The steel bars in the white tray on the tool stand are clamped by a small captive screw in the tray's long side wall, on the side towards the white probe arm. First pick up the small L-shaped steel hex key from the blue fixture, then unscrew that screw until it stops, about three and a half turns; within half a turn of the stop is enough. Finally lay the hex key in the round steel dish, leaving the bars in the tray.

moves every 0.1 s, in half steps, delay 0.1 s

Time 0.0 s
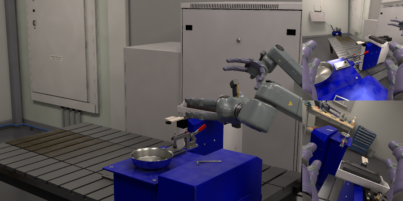C512 R605591823438507422427458554151t522413676i522587676m478587676r478413676e715628802 L551589654466507594594497535151t522588676i522412676m478412676r478588676e674616620

hold
R500496500 L500496500
R500486500e500486500 L500486500e500486500
R500474500e502472499 L500474500e501472502
R502462499e502462499 L503462500e500462500
R503454500e498460501 L503454500e499458498
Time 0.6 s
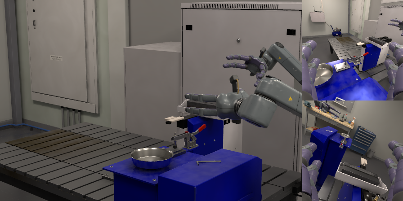C512 R605587823438507422427458554151t522413676i522587676m478587676r478413676e715625802 L551585654466507594594497535151t522588676i522412676m478412676r478588676e673612620

R501450502e497458503 L500450500e499458498
R500454500e498458501 L500454500e499460498
R500458500e500460500 L500458500e500460500
R500460500e500460500 L500460500e500460500
R500460500e500460500 L500460500e500460500
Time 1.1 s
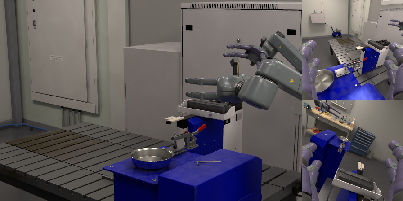C512 R605573823438507422427458554151t522413676i522587676m478587676r478413676e714611802 L551571654466507594594497535151t522588676i522412676m478412676r478588676e673599620

R500460500e500460500 L501460502e500460500
R500462500e500460500 L501460502e500460500
R501462502e502460499 L500462500e501460502
R501460502e500460500 L500460500e500460500
R502462499e500462500 L500462500e500462500
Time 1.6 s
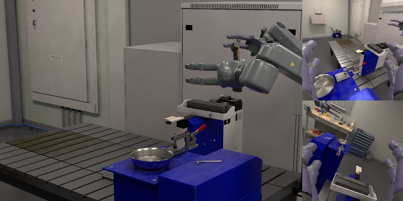C512 R605563823438507422427458554151t522413676i522587676m478587676r478413676e714602802 L551561654466507594594497535151t522588676i522412676m478412676r478588676e673590620

R502462499e500462500 L500462500e500462500
R500464500e502462499 L500466500e501462502
R500474500e503462497 L500474500e503464503
R500488500e503478497 L501486502e503478503
hold
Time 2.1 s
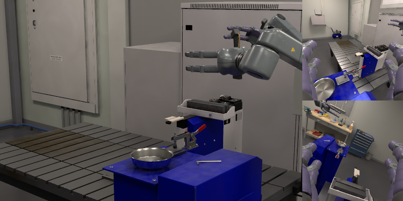C512 R606554823438507422427457554151t522413676i522587676m478587676r478413676e715592802 L551552654466507594594497535151t522588676i522412676m478412676r478588676e673579620

hold
hold
hold
L502498499
hold
hold
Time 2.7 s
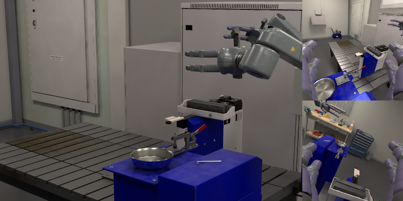C512 R605554823438507422427458554151t522413676i522587676m478587676r478413676e715591802 L551552654466507594594497535151t522588676i522412676m478412676r478588676e674578621

hold
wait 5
L498502501499500498500t500499500i500501500m500501500r500499500
L493518501493496495500t500491500i500509500m500509500r500491500
L487538503487492490500t500488500i500512500m500512500r500488500
L478560505479490484500t500489500i500511500m500511500r500489500
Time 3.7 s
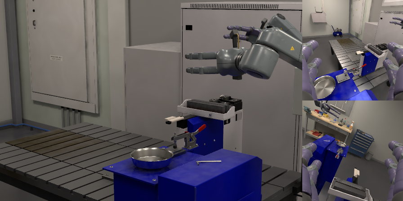C512 R605554823438507422427458554151t522413676i522587676m478587676r478413676e715591802 L550555654464511593593496537144t522582676i522419676m478419676r478581676e674578620

L472572508473486478500t500493500i500511500m500511500r500489500
L471578506469482476500t500495500i500511500m500511500r500489500e512466471
L471580504468482478500t500495500i500511500m500511500r500489500e510462468
L475578498466478476500t500494500i500511500m500511500r500489500e508460469
L476576494465474477500t500493500i500511500m500511500r500489500e505462472
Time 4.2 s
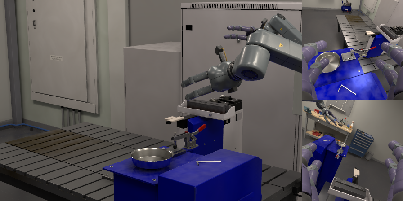C512 R605554823438507422427458554151t522413676i522587676m478587676r478413676e715591802 L541579655457546577583488554111t522568676i522438676m478438676r478562676e676568612

L481570490463474479500t500492500i500511500m500511500r500489500e501480486
L485564486465472480500t500491500i500512500m500512500r500488500e495504504
L487556479466468482500t500491499i500512496m500512496r500488496e497510508
L491550474464466483500t500491500i500512491m500512491r500488491e497498497
L494544471464466486500t500491500i500513482m500513482r500487482e497504503
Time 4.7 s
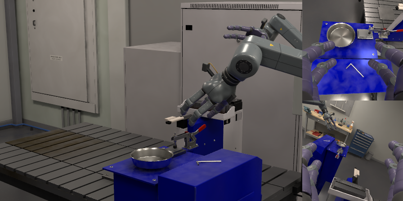C512 R605554823438507422427458554151t522413676i522587676m478587676r478413676e715591802 L537597649452573549566493575081t522556676i522455674m478455674r478545674e676567611

L497542466465466490500t500490497i500512484m500512484r500489484e495508507
L500538463465464490500t500488490i500510490m500510490r500490490
L505538466467464489500t500488485i500510497m500510497r500490497
L511538480474462485500t500488484i500512499m500512499r500489499
L520538493482462479500t500490490i500506500m500506500r500494500
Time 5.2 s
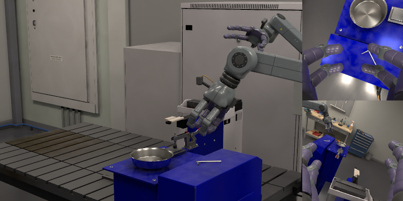C512 R606554823438507422427458554151t522413676i522587676m478587676r478413676e715591802 L538609639453588507538513591044t522537663i522474656m478474656r478527656e674566611

L526538512491462474500t500492496i500505500m500505500r500495500
L529538531500464469500t500494499i500503500m500503500r500496500e444496503
L528536545507468465500t500495500
L525532550513472465500t500493500
L514526546512476468500t500494500e438490508
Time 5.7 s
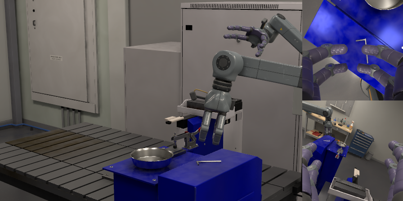C512 R605554823438507422427458554151t522413676i522587676m478587676r478413676e715591802 L546621647483598495507506600023t522524656i522481656m478481656r478519656e658566612

L503522537509480474500t500499499i500501499m500501499r500499499e440482504
L500516524507486481500t500499498i500504498m500504498r500496498
L500510516505490488500t500498500i500501500m500501500r500500501
L501504510t500498500i500502500m500502500r500498500
L500500503502498499500t500498501i500498501m500498501r500502501
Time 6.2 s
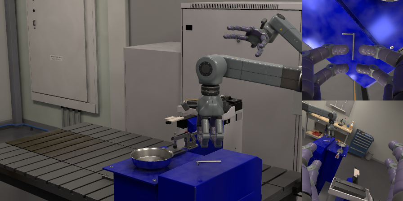C512 R605554823438507422427458554151t522413676i522587676m478587676r478413676e715591802 L547625654499600500495500600017t522520655i522483655m478483655r478517656e649564614

hold
hold
L500510500500502500500
L500522500
L500534500500502500500
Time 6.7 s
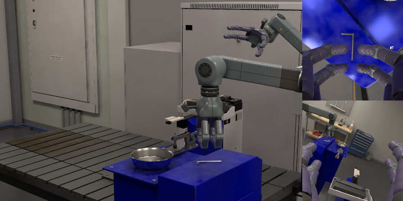C512 R605554823438507422427458554151t522413676i522587676m478587676r478413676e715591802 L547628654500600500495500600017t522518656i522482656m478482656r478518656e648565614

L500542500500502500500
L500542500500502500500
L500536500e500500500
L503530500e502498499
L502522499
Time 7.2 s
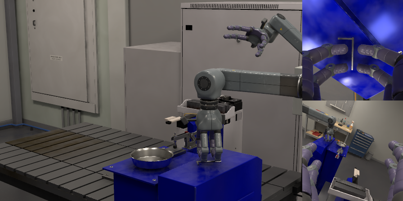C512 R605554823438507422427458554151t522413676i522587676m478587676r478413676e715591802 L547638654500600500496500600017t522518656i522482656m478482656r478518656e648565615

L502514499
L500506500
hold
Lt500501500
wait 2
Lt500495500i500505500m500505500r500495500
hold
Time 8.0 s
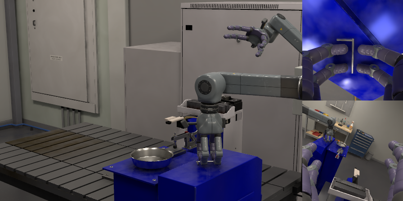C512 R606554823438507422427458554151t522413676i522587676m478587676r478413676e715591802 L547640654500600500496500600017t522518655i522482656m478482656r478518656e648566615

L500502500
Lt500497501i500504501m500504501r500496501
Li500504501m500504501r500496501
Lt500497500i500505500m500505500r500495500
Lt500496500i500505500m500505500r500495500
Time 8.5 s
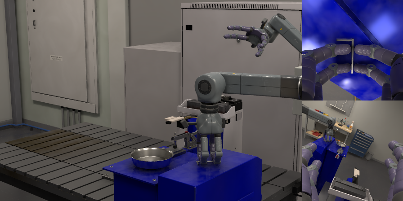C512 R606554823438507422427458554151t522413676i522587676m478587676r478413676e715591802 L547640654500600500496500600004t522512656i522488656m478488656r478512656e648566615

Lt500496500i500505500m500505500r500495500
Lt500499500i500500501m500499500r500501500
Lt500500499i500503498m500503498r500497498
Lt500498497i500505496m500506496r500494496
Lt500498498m500505497r500494497
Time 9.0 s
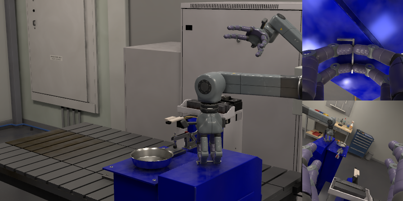C512 R606554823438507422427458554151t522413676i522587676m478587676r478413676e715591802 L547640654500600500496500600000t522509656i522492656m478491656r478509656e648566615

Li500505497m500506497
Lt500497498i500506496m500507496r500493496
Li500507496
Lr500492496
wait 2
L500494500t500495497i500510494m500510494r500489494
L500488500m500511494
L500480500t500494496i500511493m500511493r500488493
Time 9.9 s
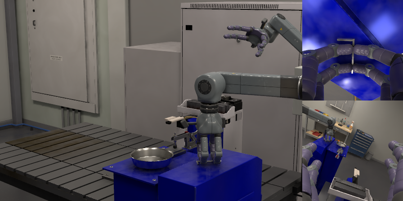C512 R605554823438507422427458554151t522413676i522587676m478587676r478413676e715591802 L547639654500600500496500600000t522509655i522492656m478491656r478509656e648566615

L502474499m500512493r500487492
L503474500t500493496i500512492m500513492
L501480502i500513492r500486492
L500490500t500492495i500513491m500514491r500485491
hold
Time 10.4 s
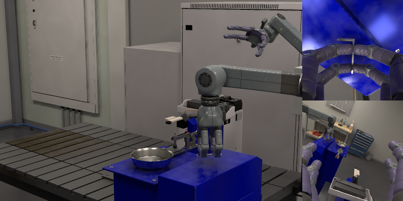C512 R606554823438507422427458554151t522413676i522587676m478587676r478413676e715591802 L547633654500600500496500600000t522509655i522492655m478491656r478509656e648565614

L498498501i500515491m500516490r500484490
hold
Lt500491494i500516489m500517489r500483489
hold
Lt500490493i500517488m500518488r500482488e501508504
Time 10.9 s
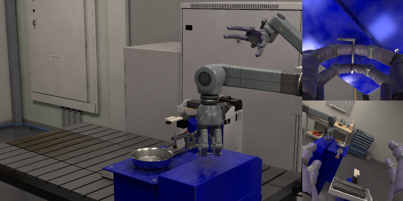C512 R605554823438507422427458554151t522413676i522587676m478587676r478413676e715591802 L547633654500600500496500600000t522509655i522492655m478492656r478509656e648565615

Le507528518
Lt500489493i500518487m500519487r500481487e510544531
Le510546536
Le509546538
Le508544540
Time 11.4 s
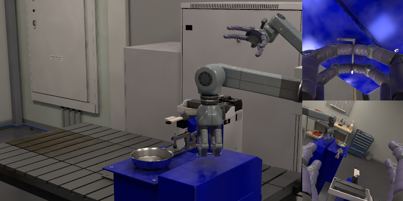C512 R605554823438507422427458554151t522413676i522587676m478587676r478413676e715591802 L547633654500600500496500600000t522509655i522492655m478492656r478509656e650573620

L500500500e507542542
Le505538543
Le505538546
Le504536547
Le501532544
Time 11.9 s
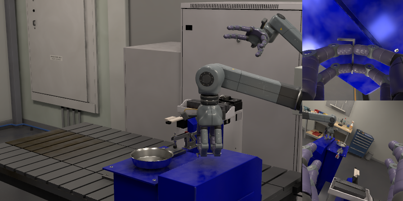C512 R605554823438507422427458554151t522413676i522587676m478587676r478413676e715591802 L547633654500600501496499600000t522509655i522492656m478492656r478509656e652585632

L496490517497514505500
L489478539496532511500e501490486
L481464558494548518500e498480473
L476454576495562525500e496480474
L472450584492568528500e491478474
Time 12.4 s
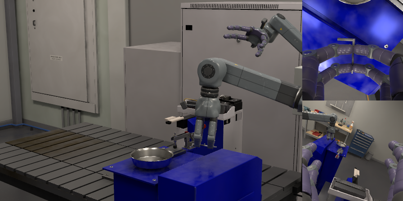C512 R605554823438507422427458554151t522413676i522587676m478587676r478413676e715591802 L543627664489599499525504597000t522509655i522492656m478492656r478509656e651586635

L472450584489568528500e484474472
L472450584487568527500e478470474
L472450584485568529500e476476484
L474454583481568527500e474478488
L478458582480568525500e467468483
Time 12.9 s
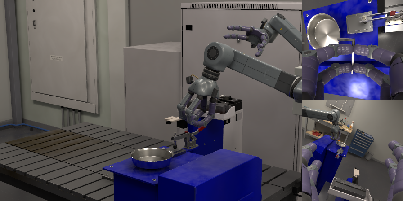C512 R605554823438507422427458554151t522413676i522587676m478587676r478413676e715591802 L534613687463593501575529559000t522509655i522492656m478492656r478509656e646579628

L484466577477570522500
L490476572476570518500
L496488566475570511500
L504496563473572505500
L507502557473572502500e451440486
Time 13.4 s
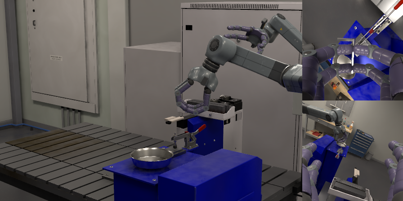C512 R605554823438507422427458554151t522413676i522587676m478587676r478413676e715591802 L531606708452587508587549492000t522509655i522492656m478492656r478509656e635568623

L510504555472570501500e448434492
L511506556472570501500e446434499
L511506556473570502500e447434506
L512508553474570504500
L510506552476570502500e462468520
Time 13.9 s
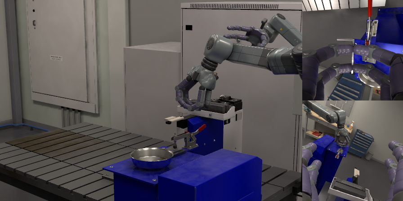C512 R605554823438507422427458554151t522413676i522587676m478587676r478413676e715591802 L534608726458590514551536422000t522509655i522492656m478492656r478509656e617546623

L512506553476570502500e472500526
L513506555477572504500e478512530
L511508556478572505500e481516530
L511506556480572507500e482522534
L513506555480574507500
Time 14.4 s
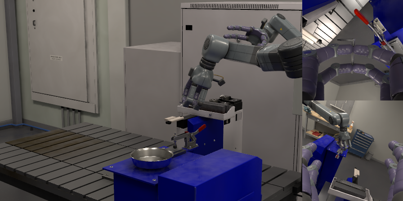C512 R605554823438507422427458554151t522413676i522587676m478587676r478413676e715591802 L537610741466592519486515402000t522509655i522492656m478492656r478509656e610550632

L513508555480574507500
L510508555482574507500
L513506555485574510500
L513506555486574512500
L513508555486574512500
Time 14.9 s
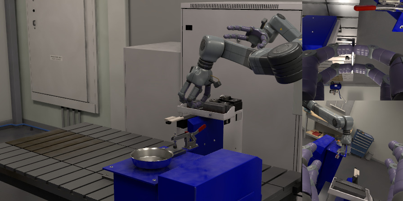C512 R605554823438507422427458554151t522413676i522587676m478587676r478413676e715591802 L541613755473593524429498430000t522509655i522492656m478491656r478509656e606554641

L513510555486574512500
L514512554488574510500
L515518551489574509500
L515528548489576509500
L516540547491576508500
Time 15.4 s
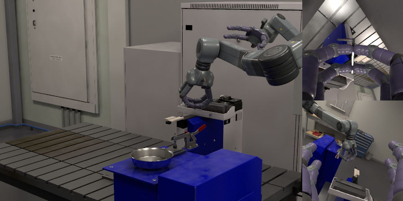C512 R605554823438507422427458554151t522413676i522587676m478587676r478413676e715591802 L545617771484595528401484496000t522509655i522492656m478491656r478509656e602557652

L519552544493574504500
L518556537493568501500
L516550528494556500500
L513538521496542501500
L509526513497530500500
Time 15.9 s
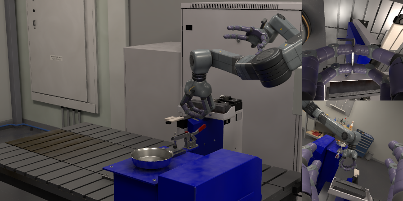C512 R605554823438507422427458554151t522413676i522587676m478587676r478413676e715591802 L550631781500596527419484556000t522509655i522492656m478491656r478509656e599561666

L507516508497516500500
hold
L501500502501500502500
hold
hold
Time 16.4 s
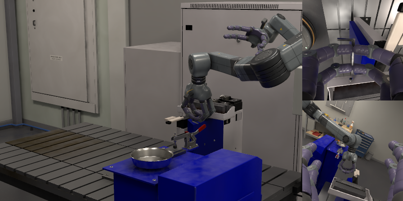C512 R605554823438507422427458554151t522413676i522587676m478587676r478413676e715591802 L551634783502597526425484565000t522509655i522492656m478491656r478509656e599562670

L503502503502500499500
L509506511502500496500t500490494i500519486m500520486r500480486
L516512515505502493500
L520514520508502493500
L518514521508500493500
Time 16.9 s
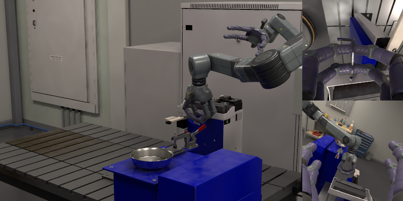C512 R605554823438507422427458554151t522413676i522587676m478587676r478413676e715591802 L553636785506596528425485565000t522509655i522492656m478492656r478509656e600563671

L516512518505500493500
L512508511503500495500
L509506508503500497500
hold
L501500502
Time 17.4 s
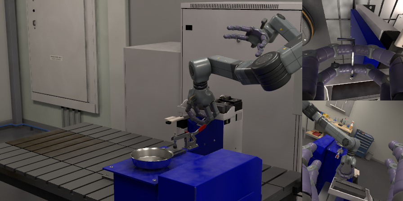C512 R605554823438507422427458554151t522413676i522587676m478587676r478413676e715591802 L557639789510594532425486565000t522509655i522492656m478492656r478509656e601565673

hold
hold
L504496505
L508492506
L508492506
L507496505
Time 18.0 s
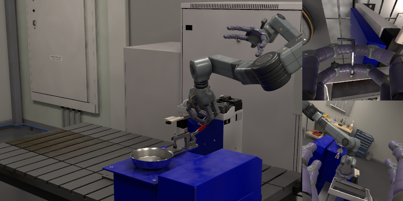C512 R605554823438507422427458554151t522413676i522587676m478587676r478413676e715591802 L558637790510594532425486565000t522509655i522492656m478492656r478509656e601565673

L504498505
hold
hold
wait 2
L503500500
L504502502i500520485
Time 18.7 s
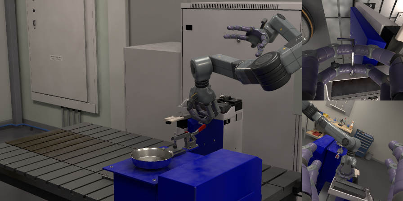C512 R605554823438507422427458554151t522413676i522587676m478587676r478413676e715591802 L558637791510594532425486564000t522509655i522492656m478492656r478509656e601566673

L504502505
L504502505
L504502505
L505502506
hold
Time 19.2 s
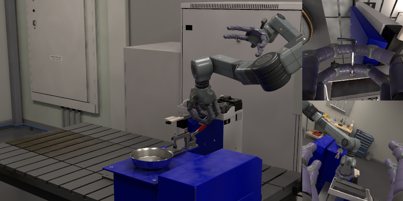C512 R605554823438507422427458554151t522413676i522587676m478587676r478413676e715591802 L559638792510594532425486564000t522509656i522492656m478492656r478509656e601566674

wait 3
L505502506
L507504508
L507504508
L507504508498500501500
L507504508494500505500
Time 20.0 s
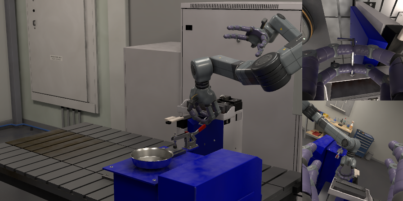C512 R605554823438507422427458554151t522413676i522587676m478587676r478413676e715591802 L559638792510594532425486564000t522509656i522492656m478491656r478509655e601566674

L507500508488500510500
L508496506483498514500
L507496505480496517500
L507494505480496517500
L508496506483498514500
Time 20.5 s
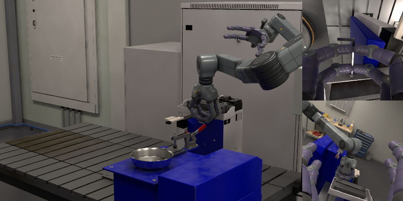C512 R605554823438507422427458554151t522413676i522587676m478587676r478413676e715591802 L558637791499598520425486564000t522509656i522492656m478492655r478509655e600565677

L508496506486498512500
L507496505489498509500
L505496506491500508500
hold
hold
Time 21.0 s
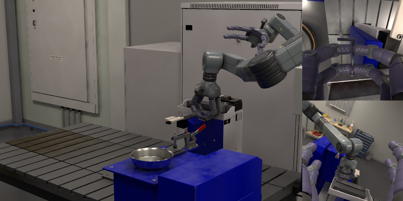C512 R605554823438507422427458554151t522413676i522587676m478587676r478413676e715591802 L558635791490599510425486565000t522509656i522492656m478492655r478509655e599565682

hold
L505500506i500520483m500519487
hold
L507500508
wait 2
L507500508497500497500
L507500508492500494500
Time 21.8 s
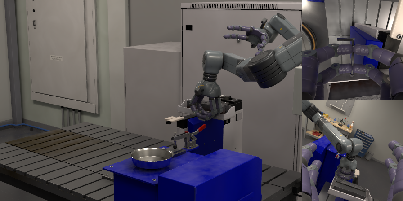C512 R605554823438507422427458554151t522413676i522587676m478587676r478413676e715591802 L558635791490599510425486565000t522509656i522492656m478492655r478509655e599565682

L507500508491500492500
L507500508492500491500
L504500505493500492500
L503500503
L504500505
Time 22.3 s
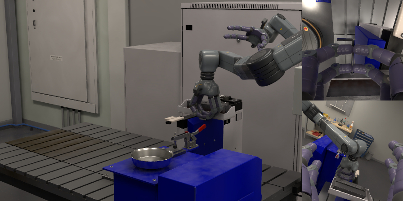C512 R606554823438507422427458554151t522413676i522587676m478587676r478413676e715591802 L559635792497600503424496565000t522509656i522492656m478492655r478509655e599564688

R500500500 L505500506m500518488r500481487
hold
hold
hold
L507500508503502503500
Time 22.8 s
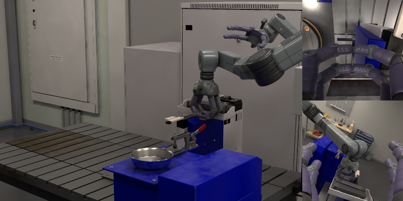C512 R605554823438507422427458554151t522413676i522587676m478587676r478413676e715591802 L559635792497600503424496565000t522509656i522492656m478492655r478509655e599564688

L507500508507502508500
L509500508509500511500
L509500508509500511500
R501500502 L509500508509500511500
L509500508509500511500
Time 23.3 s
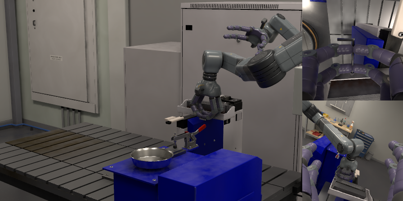C512 R605554823438507422427458554151t522413676i522587676m478587676r478413676e715591802 L559635792491599508425487565000t522509656i522492656m478492655r478509655e600565684

L509500508509500511500
L508500509509502511500
hold
hold
hold
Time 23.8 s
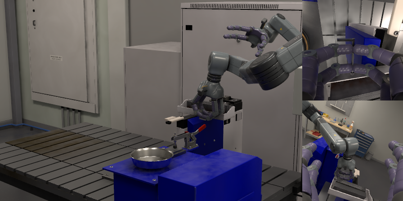C512 R605554823438507422427458554151t522413676i522587676m478587676r478413676e715591802 L559635792482597515426477564000t522509656i522492656m478492655r478509656e600566678

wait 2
L503500503500500500500t500495497i500511492m500509495r500490494
R503500503 L505500506501500502500t500500501i500501500m500501500r500499500
L507502508t500502500i500499500m500499500r500501500
Lt500503500i500497500m500497500r500503500
L504502505t500504500i500496500m500496500r500504500
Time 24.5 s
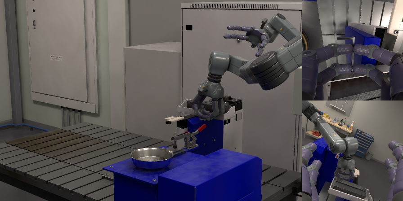C512 R606554823438507422427458554151t522413676i522587676m478587676r478413676e715591802 L560635793482597516427476564000t522510656i522491656m478491656r478510656e600566678

L501502502500500500500t500508500i500491500m500491500r500508500
L500500500t500515500i500484500m500484500r500516500
L499498498t500520501i500478502m500478502r500521502
Lt500518509i500474516m500475517r500525516
Lt500520519i500482517m500482518r500518518
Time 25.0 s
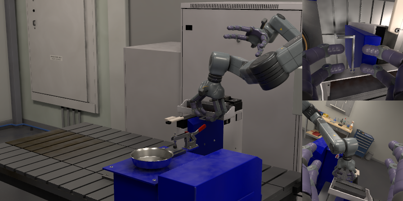C512 R605554823438507422427458554151t522413676i522587676m478587676r478413676e715591802 L560635793482597516427476564040t522530657i522471658m478471658r478529658e600566678

hold
Li500495506m500495506r500505506
L500500500t500502503
Lt500501500
Lm500499500
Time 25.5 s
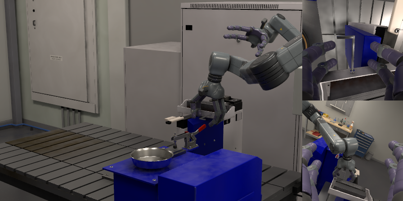C512 R605554823438507422427458554151t522413676i522587676m478587676r478413676e715591802 L560635793482597516427476564074t522547676i522453676m478453676r478547676e600566678

hold
L500498500
L500496500
L500490497
L502482493
L503470492502498499500
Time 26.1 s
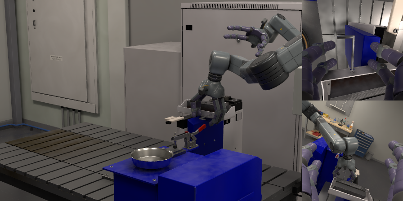C512 R605554823438507422427458554151t522413676i522587676m478587676r478413676e715591802 L560634792482597516427476564075t522547676i522453676m478453676r478547676e600566678

L505458488503498497500
L508462482510492494500
L511482480524484488500
L513496478531478481500
L514500480534476478500
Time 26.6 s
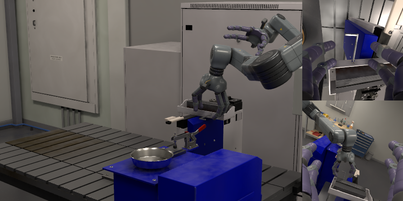C512 R606554824438507422427458554151t522413676i522587676m478587676r478413676e715591802 L562626789486595527420473553075t522547676i522453676m478453676r478547676e600563668

L514500480536476480500
L514500480534476481500
L516500481534476481500
L516502481536478480500
L514502480536478480500
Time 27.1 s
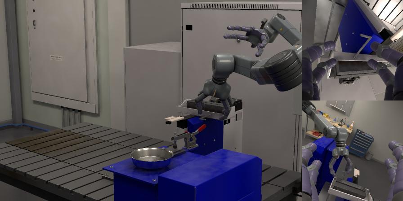C512 R606554823438507422427458554151t522413676i522587676m478587676r478413676e715591802 L567626784493583555406477524075t522547676i522453676m478453676r478547676e606561648

L514502480536476480500
L517506480534476481500
L518508482535478483500
L518522482535484491500
L520544480529494506500
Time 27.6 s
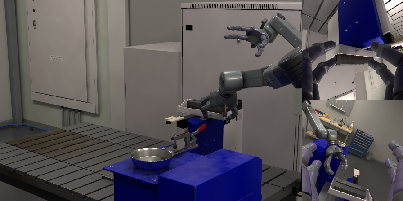C512 R606554823438507422427458554151t522413676i522587676m478587676r478413676e715591802 L571626780491562578401490496075t522547676i522453676m478453676r478547676e613556632

L520558480526500515500
L518562482525502520500
L506564489525502523500
L494564500526502528500
L484558509523502527500
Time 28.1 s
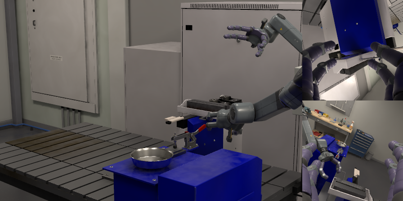C512 R606554823438507422427458554151t522413676i522587676m478587676r478413676e715591802 L574641776483539591403475493075t522547676i522453676m478453676r478547676e624564628

L479550515518502521500e497536542
L479534521510500512500e487524540
L480516523e488516529
L486506515e493508516
L495500507499500498500e498502507
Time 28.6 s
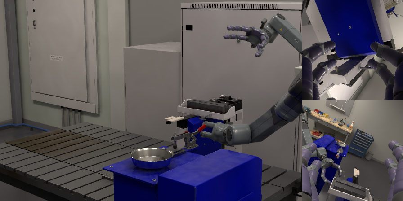C512 R605554823438507422427458554151t522413676i522587676m478587676r478413676e715591802 L569650781479525594408463490075t522547676i522453676m478453676r478547676e623573638

L500500500
hold
hold
L496500495
L493496492497502500500
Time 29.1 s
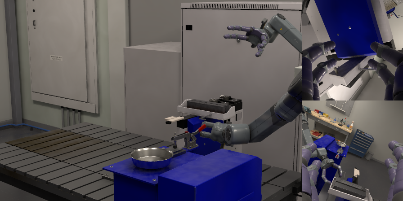C512 R606554823438507422427458554151t522413676i522587676m478587676r478413676e715591802 L568650781480526594407464490075t522547676i522453676m478453676r478547676e623573639

L495486494
L500474497
L503470497
L503468500
L500468503
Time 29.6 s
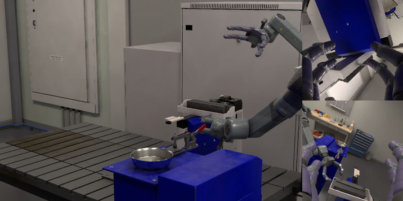C512 R606554823438507422427458554151t522413676i522587676m478587676r478413676e715591802 L568644780480528594407464491075t522547676i522453676m478453676r478546676e622569635

L501470504r500501500
L500472506503500503500
hold
Lr500506500
Lr500507500
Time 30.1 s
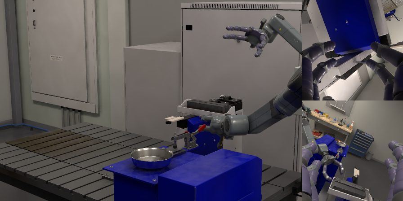C512 R605554823438507422427458554151t522413676i522587676m478587676r478413676e715591802 L567643779480529594406466491075t522547676i522453676m478453676r478543676e622569634

L502476509502502506500r500507500
L504470507495500497500r500508500
L507464508485500486500
L507460508483500483500r500509499
L505458509483500483500r500509499
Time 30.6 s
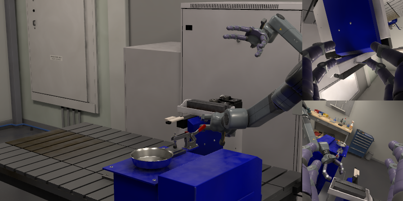C512 R605554823438507422427458554151t522413676i522587676m478587676r478413676e715591802 L568641779483539591403477492075t522547676i522453676m478453676r478544676e620565633

L503456513483500483500r500509499
L500456513483500486500e464454504
L500456513484502487500r500504500e467458507
L500458513487502490500r500501500e471464509
R506498500 L500464513493504498500r500498500e482478507
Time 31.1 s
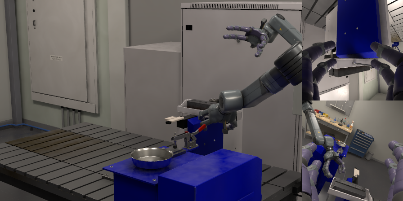C512 R605554823438507422427458554151t522413676i522587676m478587676r478413676e715591802 L569637778492557582400499491075t522547676i522453676m478453676r478556676e611553633

Lr500494500
Lr500492500
Lr500490500
L500476513r500488500
L502484509r500487499
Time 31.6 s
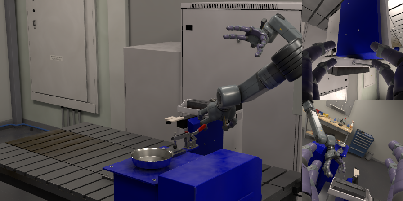C512 R605554823438507422427458554151t522413676i522587676m478587676r478413676e715591802 L569637778494560580400502491075t522547676i522453676m478453676r478555676e609550634

L501498504505504512500r500486499
L503518503513506521500r500485499
L504534502520506530500r500486499
L504534502522506531500r500488499
L500526500519504528500
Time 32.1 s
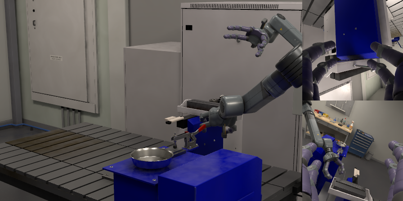C512 R606554823438507422427458554151t522413676i522587676m478587676r478413676e715591802 L569642779488550586401489493075t522547676i522453676m478453676r478542675e612555634

L496522501519502526500r500498500
L495522504520502523500r500501500
L495520504520502523500r500506501
R501498502 L497514503517502523500r500507501
L501496502509500513500r500506501
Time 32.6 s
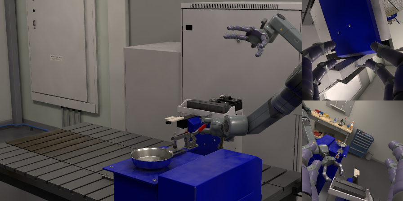C512 R605554823438507422427458554151t522413676i522587676m478587676r478413676e715591802 L568646780481531593406467492075t522547676i522453676m478453676r478542676e620568635

L503476500504500505500
L501466502r500502500
L498468504
L498466507499500498500r500503500
R504498499 L499464508499500498500
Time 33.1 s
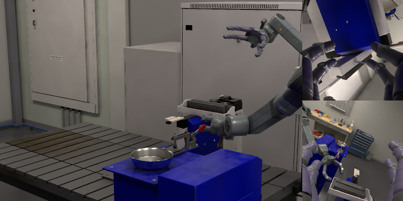C512 R605554823438507422427458554151t522413676i522587676m478587676r478413676e715591802 L567643779481529594406466491075t522547676i522453676m478453676r478542676e622569634

Lr500507500
Lr500509500
L501470510502502509500r500510500
Lr500511499
Lr500512499
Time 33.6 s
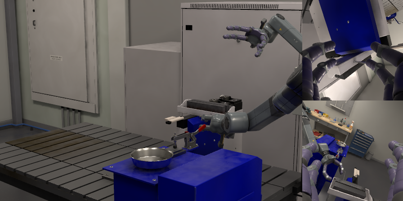C512 R605554823438507422427458554151t522413676i522587676m478587676r478413676e715591802 L568642779481532593405470491075t522547676i522453676m478453676r478542676e621567633

Lr500513499
L502468511r500513500
L500466513r500513500
L499464514
L500462516r500512500
L502462514r500513500
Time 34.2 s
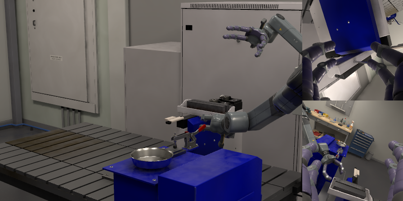C512 R605554823438507422427458554151t522413676i522587676m478587676r478413676e715591802 L568642779481532593405470491075t522547676i522453676m478453676r478545676e622567633

hold
L500462516
hold
Lr500513500
L500464516506504516500
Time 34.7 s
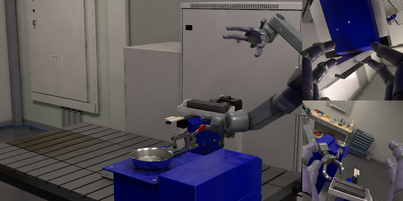C512 R605554823438507422427458554151t522413676i522587676m478587676r478413676e715591802 L568642779481532593405471491075t522547676i522453676m478453676r478546676e622567633

L499466517510504521500e504506505
L499466517513502521500e505510506
L499464517511502519500r500512499e507512505
L500464516507504518500
hold
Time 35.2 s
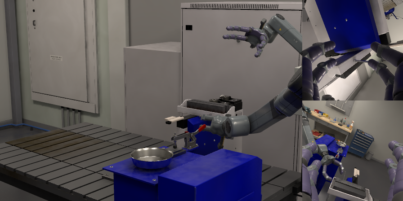C512 R605554823438507422427458554151t522413676i522587676m478587676r478413676e715591802 L568642780479526594407466489075t522547676i522453676m478453676r478547676e623569634

hold
hold
hold
hold
hold
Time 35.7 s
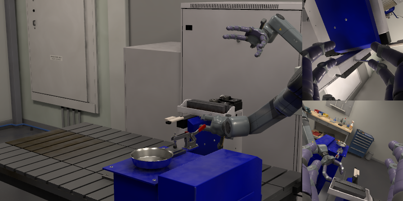C512 R605554823438507422427458554151t522413676i522587676m478587676r478413676e715591802 L568642780480526594407465489075t522547676i522453676m478453676r478547676e622569634

hold
hold
hold
hold
hold
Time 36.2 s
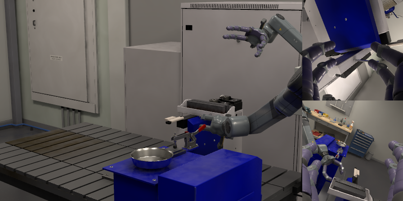C512 R605554823438507422427458554151t522413676i522587676m478587676r478413676e715591802 L568642780480526595407465489075t522547676i522453676m478453676r478547676e622569634

hold
L500466513503502513500
hold
hold
hold
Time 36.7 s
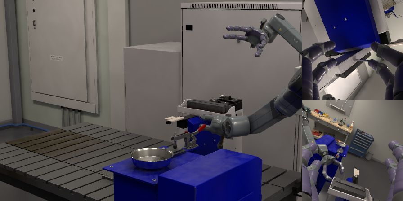C512 R605554823438507422427458554151t522413676i522587676m478587676r478413676e715591802 L567642780479525594407465489075t522547676i522453676m478453676r478547676e623569634

hold
L500466513
L500460513494504502500r500511500
L502452511486504493500
L502448514485502492500
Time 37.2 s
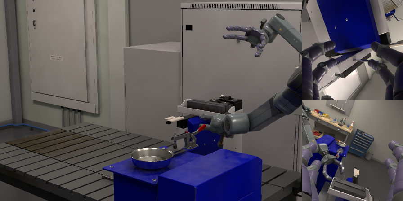C512 R605554823438507422427458554151t522413676i522587676m478587676r478413676e715591802 L568641779481530593405469491075t522547676i522453676m478453676r478547676e622568633

L499448517484504490500
L497448518484504490500
L494450518485504492500
L496460517492506497500
Lr500512501
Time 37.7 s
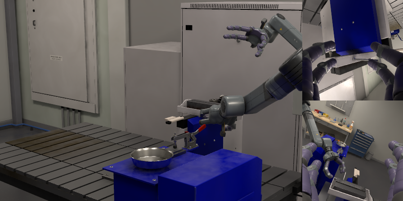C512 R605554823438507422427458554151t522413676i522587676m478587676r478413676e715591802 L568636779488547587401486494075t522547676i522453676m478453676r478547676e614557632

L497472515
hold
Lr500512500
hold
Lr500511500
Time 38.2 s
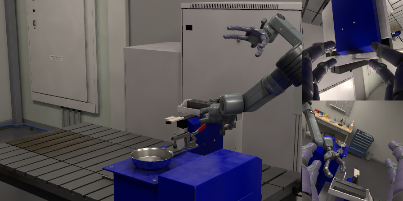C512 R605554823438507422427458554151t522413676i522587676m478587676r478413676e715591802 L568636779489548587401486495075t522547676i522453676m478453676r478547676e612554633

L494470518496504501500
L493464516487504490500e472468513
L492462518480504483500e470468518
L493462519477504480500e470472523
L493462519476506478500
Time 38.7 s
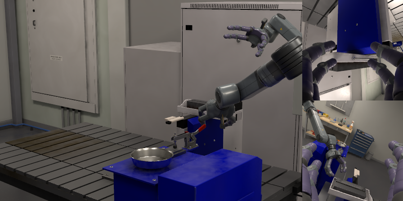C512 R605554823438507422427458554151t522413676i522587676m478587676r478413676e715591802 L568633779495559581400499495075t522547676i522453676m478453676r478546676e608549634

L490464519475506477500
L487464522475506477500r500513499
L484466524476506476500
L482468526476506476500
L481472524476506476500
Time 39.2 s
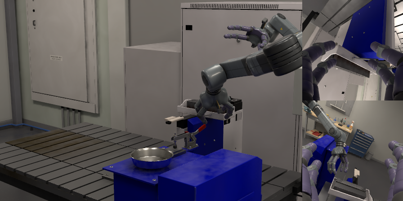C512 R606554823438507422427457554151t522413676i522587676m478587676r478413676e715591802 L568628780514575565403524492075t522547676i522453676m478453676r478547676e603548641

L481474521476506476500
L481476521476506476500
L483480520480506480500r500511501
Lr500510501
L492494509499504498500
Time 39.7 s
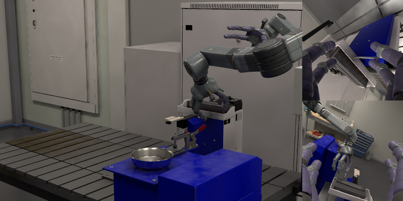C512 R606554823438507422427458554151t522413676i522587676m478587676r478413676e715591802 L565623783533581549411544487075t522547676i522453676m478453676r478550676e597552658

Lr500508500
Lr500507500
L494500505500504500500r500506500
L489504502500512497500r500505500
L483506499501522492500
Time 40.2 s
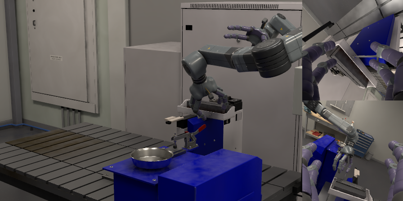C512 R606554823438507422427457554151t522413676i522587676m478587676r478413676e715591802 L565623783535581548411545489075t522547676i522453676m478453676r478550676e597552659

L480506499501526489500r500506500
L480508499501526489500
L479510500500528487500r500507501
L474512501501530486500
L474516501501528486500
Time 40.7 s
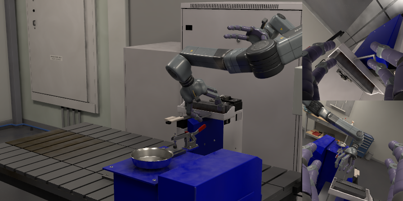C512 R606554823438507422427457554151t522413676i522587676m478587676r478413676e715591802 L560624781553576538416554510075t522547676i522453676m478453676r478545676e595555672

L476518500500528487500r500511501
L486524499499520490500r500514500
L497530497498512494500r500513500
L510532487r500509500
L518526482r500501500
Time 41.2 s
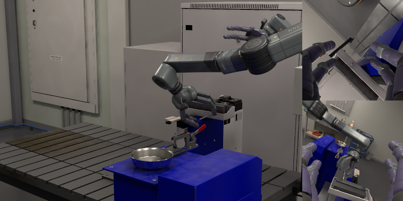C512 R605554824438507422427458554151t522413676i522587676m478587676r478413676e715591802 L557630780566570528425561526075t522547676i522453676m478453676r478555676e595555695

L526518475r500497500
L531506471r500495500e498506439
L529494472r500494500
L529478475r500494500
L520462483r500494499
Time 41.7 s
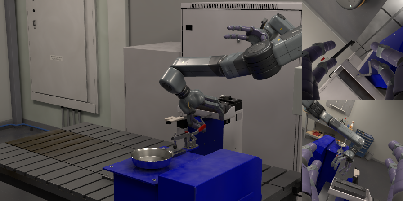C512 R605554823438507422427458554151t522413676i522587676m478587676r478413676e715591802 L565631772565571527424560525075t522547676i522453676m478453676r478551676e595557679

L509452492r500495499
L494452505r500495499
L479460521r500496500
L480474523
hold
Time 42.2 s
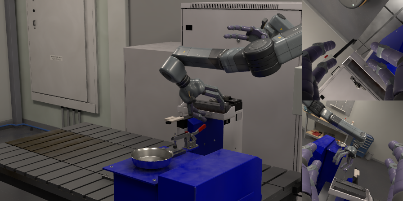C512 R606554823438507422427458554151t522413676i522587676m478587676r478413676e715591802 L564621774566570527425561525075t522547676i522453676m478453676r478546675e594554678

hold
Lr500501501
L500498497
Lr500502500
hold
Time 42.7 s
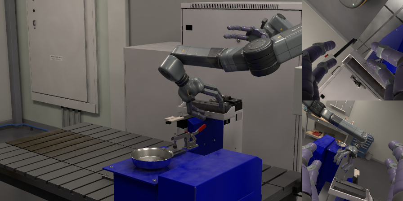C512 R606554823438507422427458554151t522413676i522587676m478587676r478413676e715591802 L563620774566570527425561525075t522547676i522453676m478453676r478546676e594554679

L495502507
L479508518502500499500
L468518527r500501500
L472532526
L486544515r500502500
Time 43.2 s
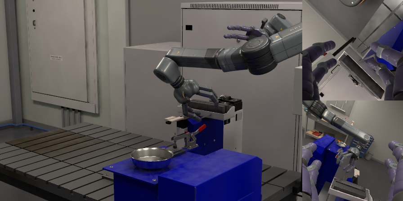C512 R606554823438507422427458554151t522413676i522587676m478587676r478413676e715591802 L558623778567569528425561526075t522547676i522453676m478453676r478546676e594554688

L504546499
L517542483e503512479
L528528471
L534508466
L535488470
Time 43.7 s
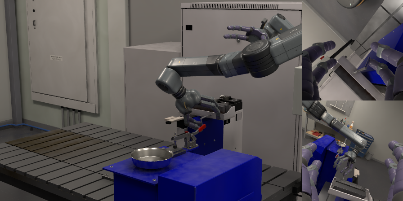C512 R605554823438507422427458554151t522413676i522587676m478587676r478413676e715591802 L562633775566570528425561526075t522547676i522453676m478453676r478548676e595557689

L527468477
L516456488
L501452502
L486456515r500498500
L471470525
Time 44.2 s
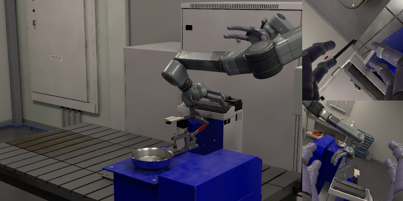C512 R606554823438507422427458554151t522413676i522587676m478587676r478413676e715591802 L565622773566570528425561525075t522547676i522453676m478453676r478549676e594555676

L465490533
L466510531r500498500
L474530525
L486542515
L501546502r500501501
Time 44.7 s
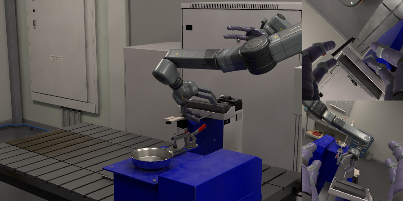C512 R605554823438507422427458554151t522413676i522587676m478587676r478413676e715591802 L558625779567569528426562526075t522547676i522453676m478453676r478545676e594554691

L512544487e504510489
L526532475r500502501
L532514467
L535492467r500501500
L530470474r500500499
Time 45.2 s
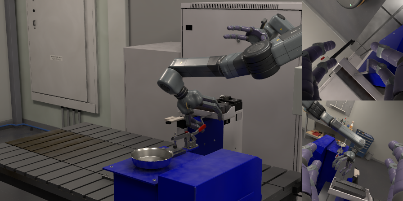C512 R605554823438507422427458554151t522413676i522587676m478587676r478413676e715591802 L563633774566570528425561526075t522547676i522453676m478453676r478548677e595558685

L518458484
L503452497
L488456513
L474468525
L466486531r500499500
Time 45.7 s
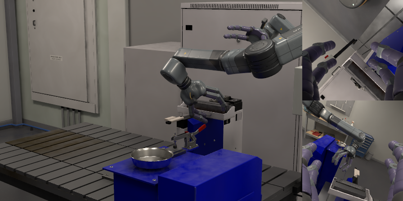C512 R606554823438507422427458554151t522413676i522587676m478587676r478413676e715591802 L564622773566570528425561525075t522547676i522453676m478453676r478548676e594555676

L466502531r500499500
L476514524r500499500
L488518513
L495512504
hold
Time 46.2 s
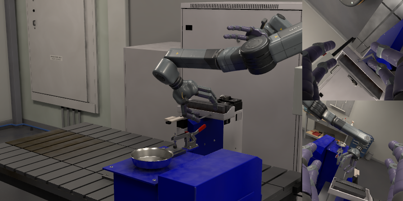C512 R605554823438507422427458554151t522413676i522587676m478587676r478413676e715591802 L558624779567569528425561526075t522547676i522453676m478453676r478546676e594554691

Lr500501500
L500500500
hold
L500504503
L498508504r500501500
L498510504r500502500
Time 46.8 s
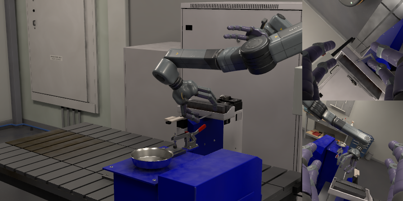C512 R606554823438507422427458554151t522413676i522587676m478587676r478413676e715591802 L558624779566570528425561526075t522547676i522453676m478453676r478546676e594554692

L498510501
L500510500
L500510500
L500510500
L502510499
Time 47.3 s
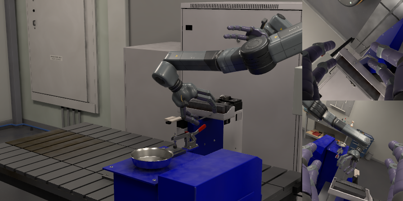C512 R606554823438507422427458554151t522413676i522587676m478587676r478413676e715591802 L557627780566570528425561526075t522547676i522453676m478453676r478547676e595555694

L502510499
L503510497r500502501
L505512496e497498497
L503514495497500500500r500503501
L497498500497500500500r500504501
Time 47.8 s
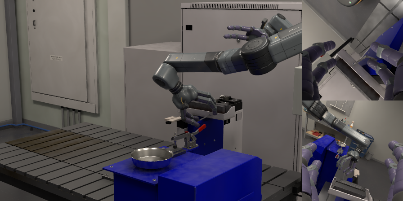C512 R606554823438507422427458554151t522413676i522587676m478587676r478413676e715591802 L558629780566570528425560527075t522547676i522453676m478453676r478545676e595555694

Lr500505501
Lr500505500
Lr500504500
L500502497
hold
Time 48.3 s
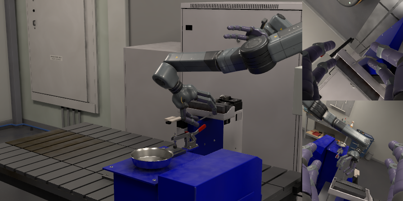C512 R606554823438507422427458554151t522413676i522587676m478587676r478413676e715591802 L557628780566570528425560526075t522547676i522453676m478453676r478547676e594554694

L495500494t500493492i500508488m500508489r500492488
L487494488t500489486i500512482m500512483r500488482
L480482486497498500500t500487482i500512482m500512482r500487482
L478466490t500489488i500510490m500511490r500489490
L483456499500502500500i500510496m500510496r500490496
L491456511503504503500i500512499m500511499r500489499
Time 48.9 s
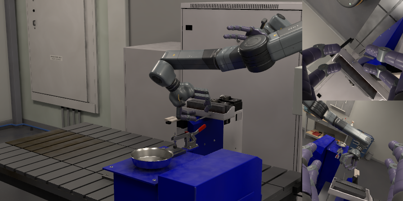C512 R605554823438507422427458554151t522413676i522587676m478587676r478413676e715591802 L553624777566570528425561525044t522532657i522469656m478468657r478531657e593552694

L501468523503512510500t500498500i500505500m500505500r500495500
L510494533508522519500t500497499i500505500m500505500r500495500
L520512541512526524500t500493499m500503500
L524516543511528525500t500495500m500503500
L522516541511528525500t500496500
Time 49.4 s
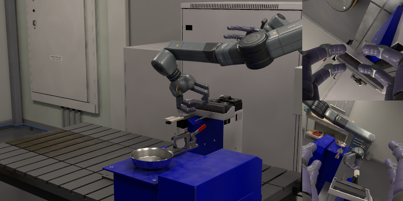C512 R606554823438507422427458554151t522413676i522587676m478587676r478413676e715591802 L554620784560577523422549540027t522525656i522479656m478479656r478521656e593551696

L522518541512528526500t500501500
L519526531510522523500t500498499i500504499m500504498r500496499
L517534517507514515500t500497500i500500501m500501500r500499500
L512538505504508507500t500497499i500502499m500502499r500498499
L509536498t500499501i500498501m500498501r500501501
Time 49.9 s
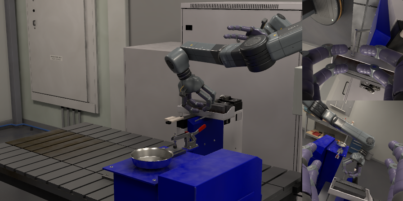C512 R606554823438507422427458554151t522413676i522587676m478587676r478413676e715591802 L559627793547586518426528561020t522521655i522482655m478482655r478518655e595554697

L506526495
L505518496t500500501
L502510499r500501500
hold
hold
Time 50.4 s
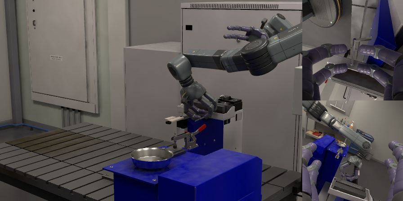C512 R606554823438507422427458554151t522413676i522587676m478587676r478413676e715591802 L560634793547587517426527562020t522520656i522480656m478481656r478519656e596556697

Lt500495500i500504500m500504500r500496500
Li500505500m500505500r500495500
Lt500495500i500505500m500505500r500495500
Lt500496500i500505500m500505500r500495500
Lt500497500i500505500m500505500r500495500
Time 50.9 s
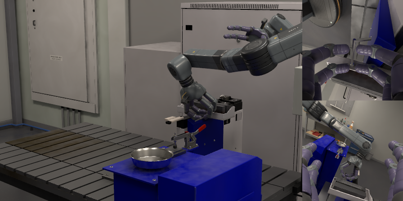C512 R606554823438507422427458554151t522413676i522587676m478587676r478413676e715591802 L560634793546587517426527562008t522514656i522486656m478486656r478514656e596556697

Lt500497500i500505500m500505500r500495500
Lt500496500i500505500m500505500r500495500
Lt500496500i500505500m500505500r500495500
Lt500498498i500504497m500503498r500497498
Lt500494494i500512492m500510493r500490493
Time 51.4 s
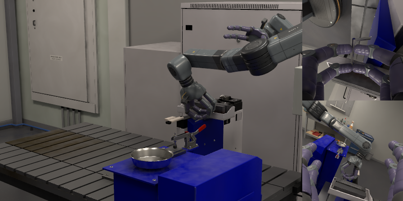C512 R606554823438507422427458554151t522413676i522587676m478587676r478413676e715591802 L560634793546587517426527562001t522510657i522490657m478492656r478508656e596556697

L503500500t500489491i500518487m500516488r500484488
Li500518487m500517488r500483488
Lt500488492i500519487m500518488r500482488
Lt500488493i500519488
hold
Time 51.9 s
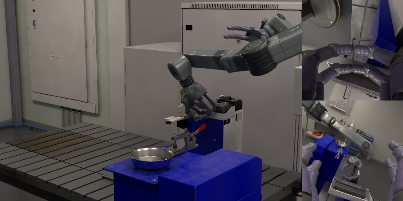C512 R606554823438507422427458554151t522413676i522587676m478587676r478413676e715591802 L561634793546587517426527562000t522509655i522492655m478493655r478507655e596556697

hold
L496498495
L492498491
L487500485
L486496483501500502500
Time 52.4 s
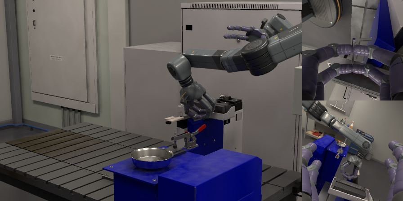C512 R606554823438507422427458554151t522413676i522587676m478587676r478413676e715591802 L560633791546587517426527562000t522509655i522493656m478493655r478507655e596556697

L489476478501494510500
L492454472500488518500
L494436466502486524500
L496428461502484527500
L491424455502480530500e493462400
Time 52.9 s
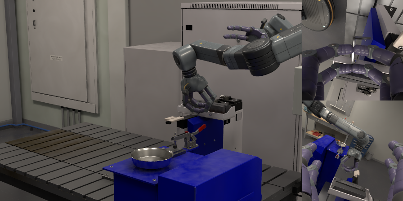C512 R605554823438507422427458554151t522413676i522587676m478587676r478413676e715591802 L556623784530593522418514555000t522509655i522493656m478493655r478507655e594554680

L483428441500476531500
L474438427500476531500
L465456417499476527500
L459474409497474521500
L453490406497476518500
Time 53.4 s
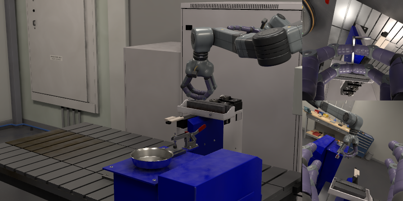C512 R606554823438507421427458554151t522413676i522587676m478587676r478413676e715591802 L548606764496597525407488534000t522509655i522493656m478493655r478507655e595543652

L450500405497478515500
L452504407498478513500
L452504407498478513500
L452502407497476515500i500519486
L450502405497476515500
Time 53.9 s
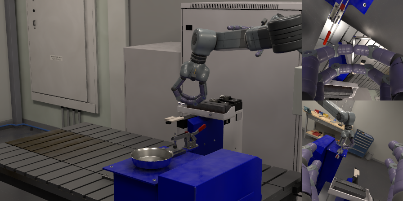C512 R605554823438507422427458554151t522413676i522587676m478587676r478413676e715591802 L532606735475595518404473510000t522509655i522493656m478493655r478507655e604528630

L452504404499478514500
L452504407499478514500
L452502407497476515500
L452506407498478513500
L452512407501480507500
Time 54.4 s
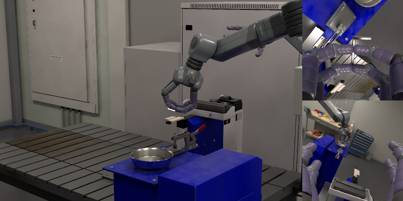C512 R606554823438507422427458554151t522413676i522587676m478587676r478413676e715591802 L520607711461591510408461492000t522509655i522493656m478493655r478507655e610518622

L450520408503480500500
L449532410506482489500
L451544413511486480500
L454552418515488471500
L457554429517490467500
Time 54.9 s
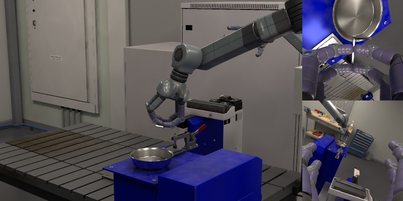C512 R606554823438507422427458554151t522413676i522587676m478587676r478413676e715591802 L506616685468594511408472474000t522509655i522493656m478493655r478507655e612515620

L465550441515494469500
L474540454513496475500
L483528467508496482500
L490516479505496488500
L497506490
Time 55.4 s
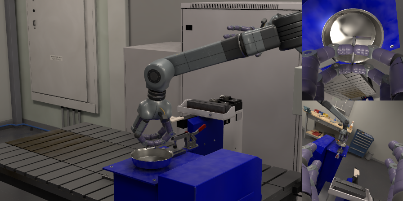C512 R605554823438507422427458554151t522413676i522587676m478587676r478413676e715591802 L499628672491597523405499467000t522509655i522493656m478493655r478507655e605528629

hold
L500498500
L500498500498500501500
L501502502
L501512504
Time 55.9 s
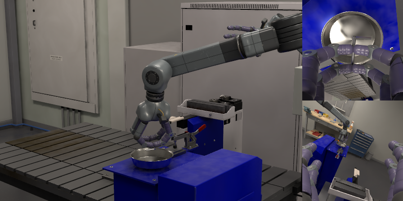C512 R606554823438507422427458554151t522413676i522587676m478587676r478413676e715591802 L499628671492597523406500467000t522509655i522493656m478493655r478507655e604530630

L500522506e495504510
L501530504
L501534504
L503538503
L500532500
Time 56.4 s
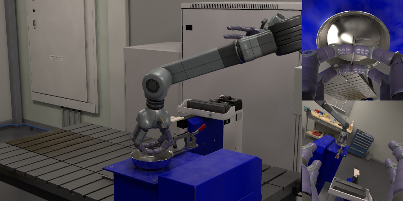C512 R605554823438507422427458554151t522413676i522587676m478587676r478413676e715591802 L499636673492597523406500467000t522509655i522493656m478493655r478507655e603532633

L500526500
L500520500
L500512500
L503506500
hold
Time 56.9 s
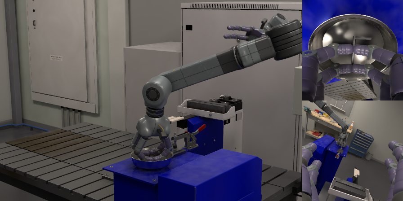C512 R605554823438507422427458554151t522413676i522587676m478587676r478413676e715591802 L499642673492597523406500467000t522509655i522493656m478493655r478507655e602536635

L500500500
hold
hold
Lt500493496i500512492m500512493r500488493
Lt500499499i500502499m500502499r500498499
Lt500501500i500499500m500499500r500501500
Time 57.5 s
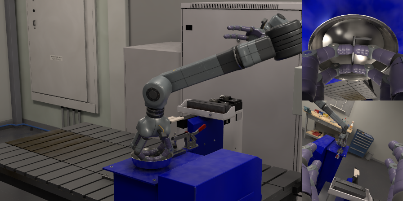C512 R605554823438507422427458554151t522413676i522587676m478587676r478413676e715591802 L499642673492597522406499467000t522509656i522493656m478493655r478507655e602536635

Lt500503500i500497500m500497500r500503500
Lt500504500i500496500m500496500r500504500
Lt500506500i500493500m500494500r500506500
Li500493500m500494501r500506501
Lm500495501r500505501
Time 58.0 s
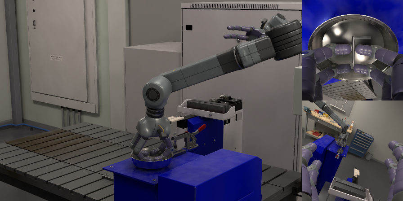C512 R605554823438507422427458554151t522413676i522587676m478587676r478413676e715591802 L499642673492597522406500467009t522515656i522487656m478487655r478513655e602536635

Lt500501500
hold
Lr500501500
hold
L500498500
L500496500
L502492499
L503484500
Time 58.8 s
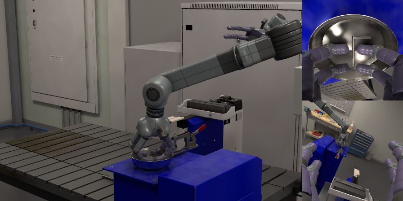C512 R605554823438507422427458554151t522413676i522587676m478587676r478413676e715591802 L499642673492597522406500467014t522517656i522483656m478483656r478517656e602536635

L501472502
L500454500
L507440499
L523428502
L539424503
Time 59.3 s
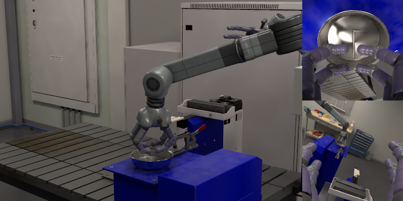C512 R605554823438507422427458554151t522413676i522587676m478587676r478413676e715591802 L500632673491597522406499467014t522517656i522483656m478483656r478517656e604530631

L552426503
L555436503
L548448504
L538460504
L527472501
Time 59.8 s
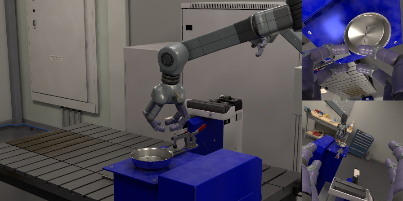C512 R606554823438507422427458554151t522413676i522587676m478587676r478413676e715591802 L512614673491597522406498467014t522517656i522483656m478483656r478517656e613513620

L517484501
L508492501
hold
hold
hold
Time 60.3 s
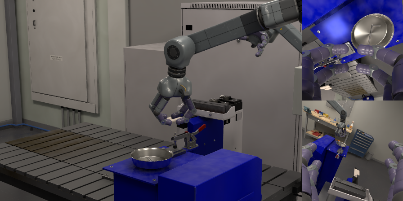C512 R606554823438507422427458554151t522413676i522587676m478587676r478413676e715591802 L517609674491597522406499467014t522517656i522483656m478483656r478517656e616508617

hold
hold
hold
L500500500
hold
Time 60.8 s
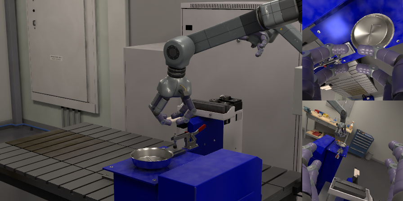C512 R605554823438507422427458554151t522413676i522587676m478587676r478413676e715591802 L517609674492597522406499467014t522517656i522483656m478483656r478517656e616508617

hold
hold
hold
hold
hold
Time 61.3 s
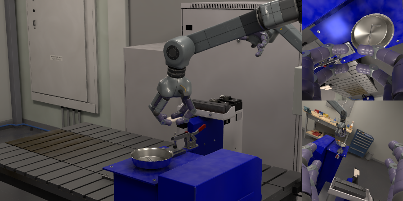C512 R605554823438507422427458554151t522413676i522587676m478587676r478413676e715591802 L517609674492597523406500467014t522517656i522483656m478483656r478517656e616508617

done
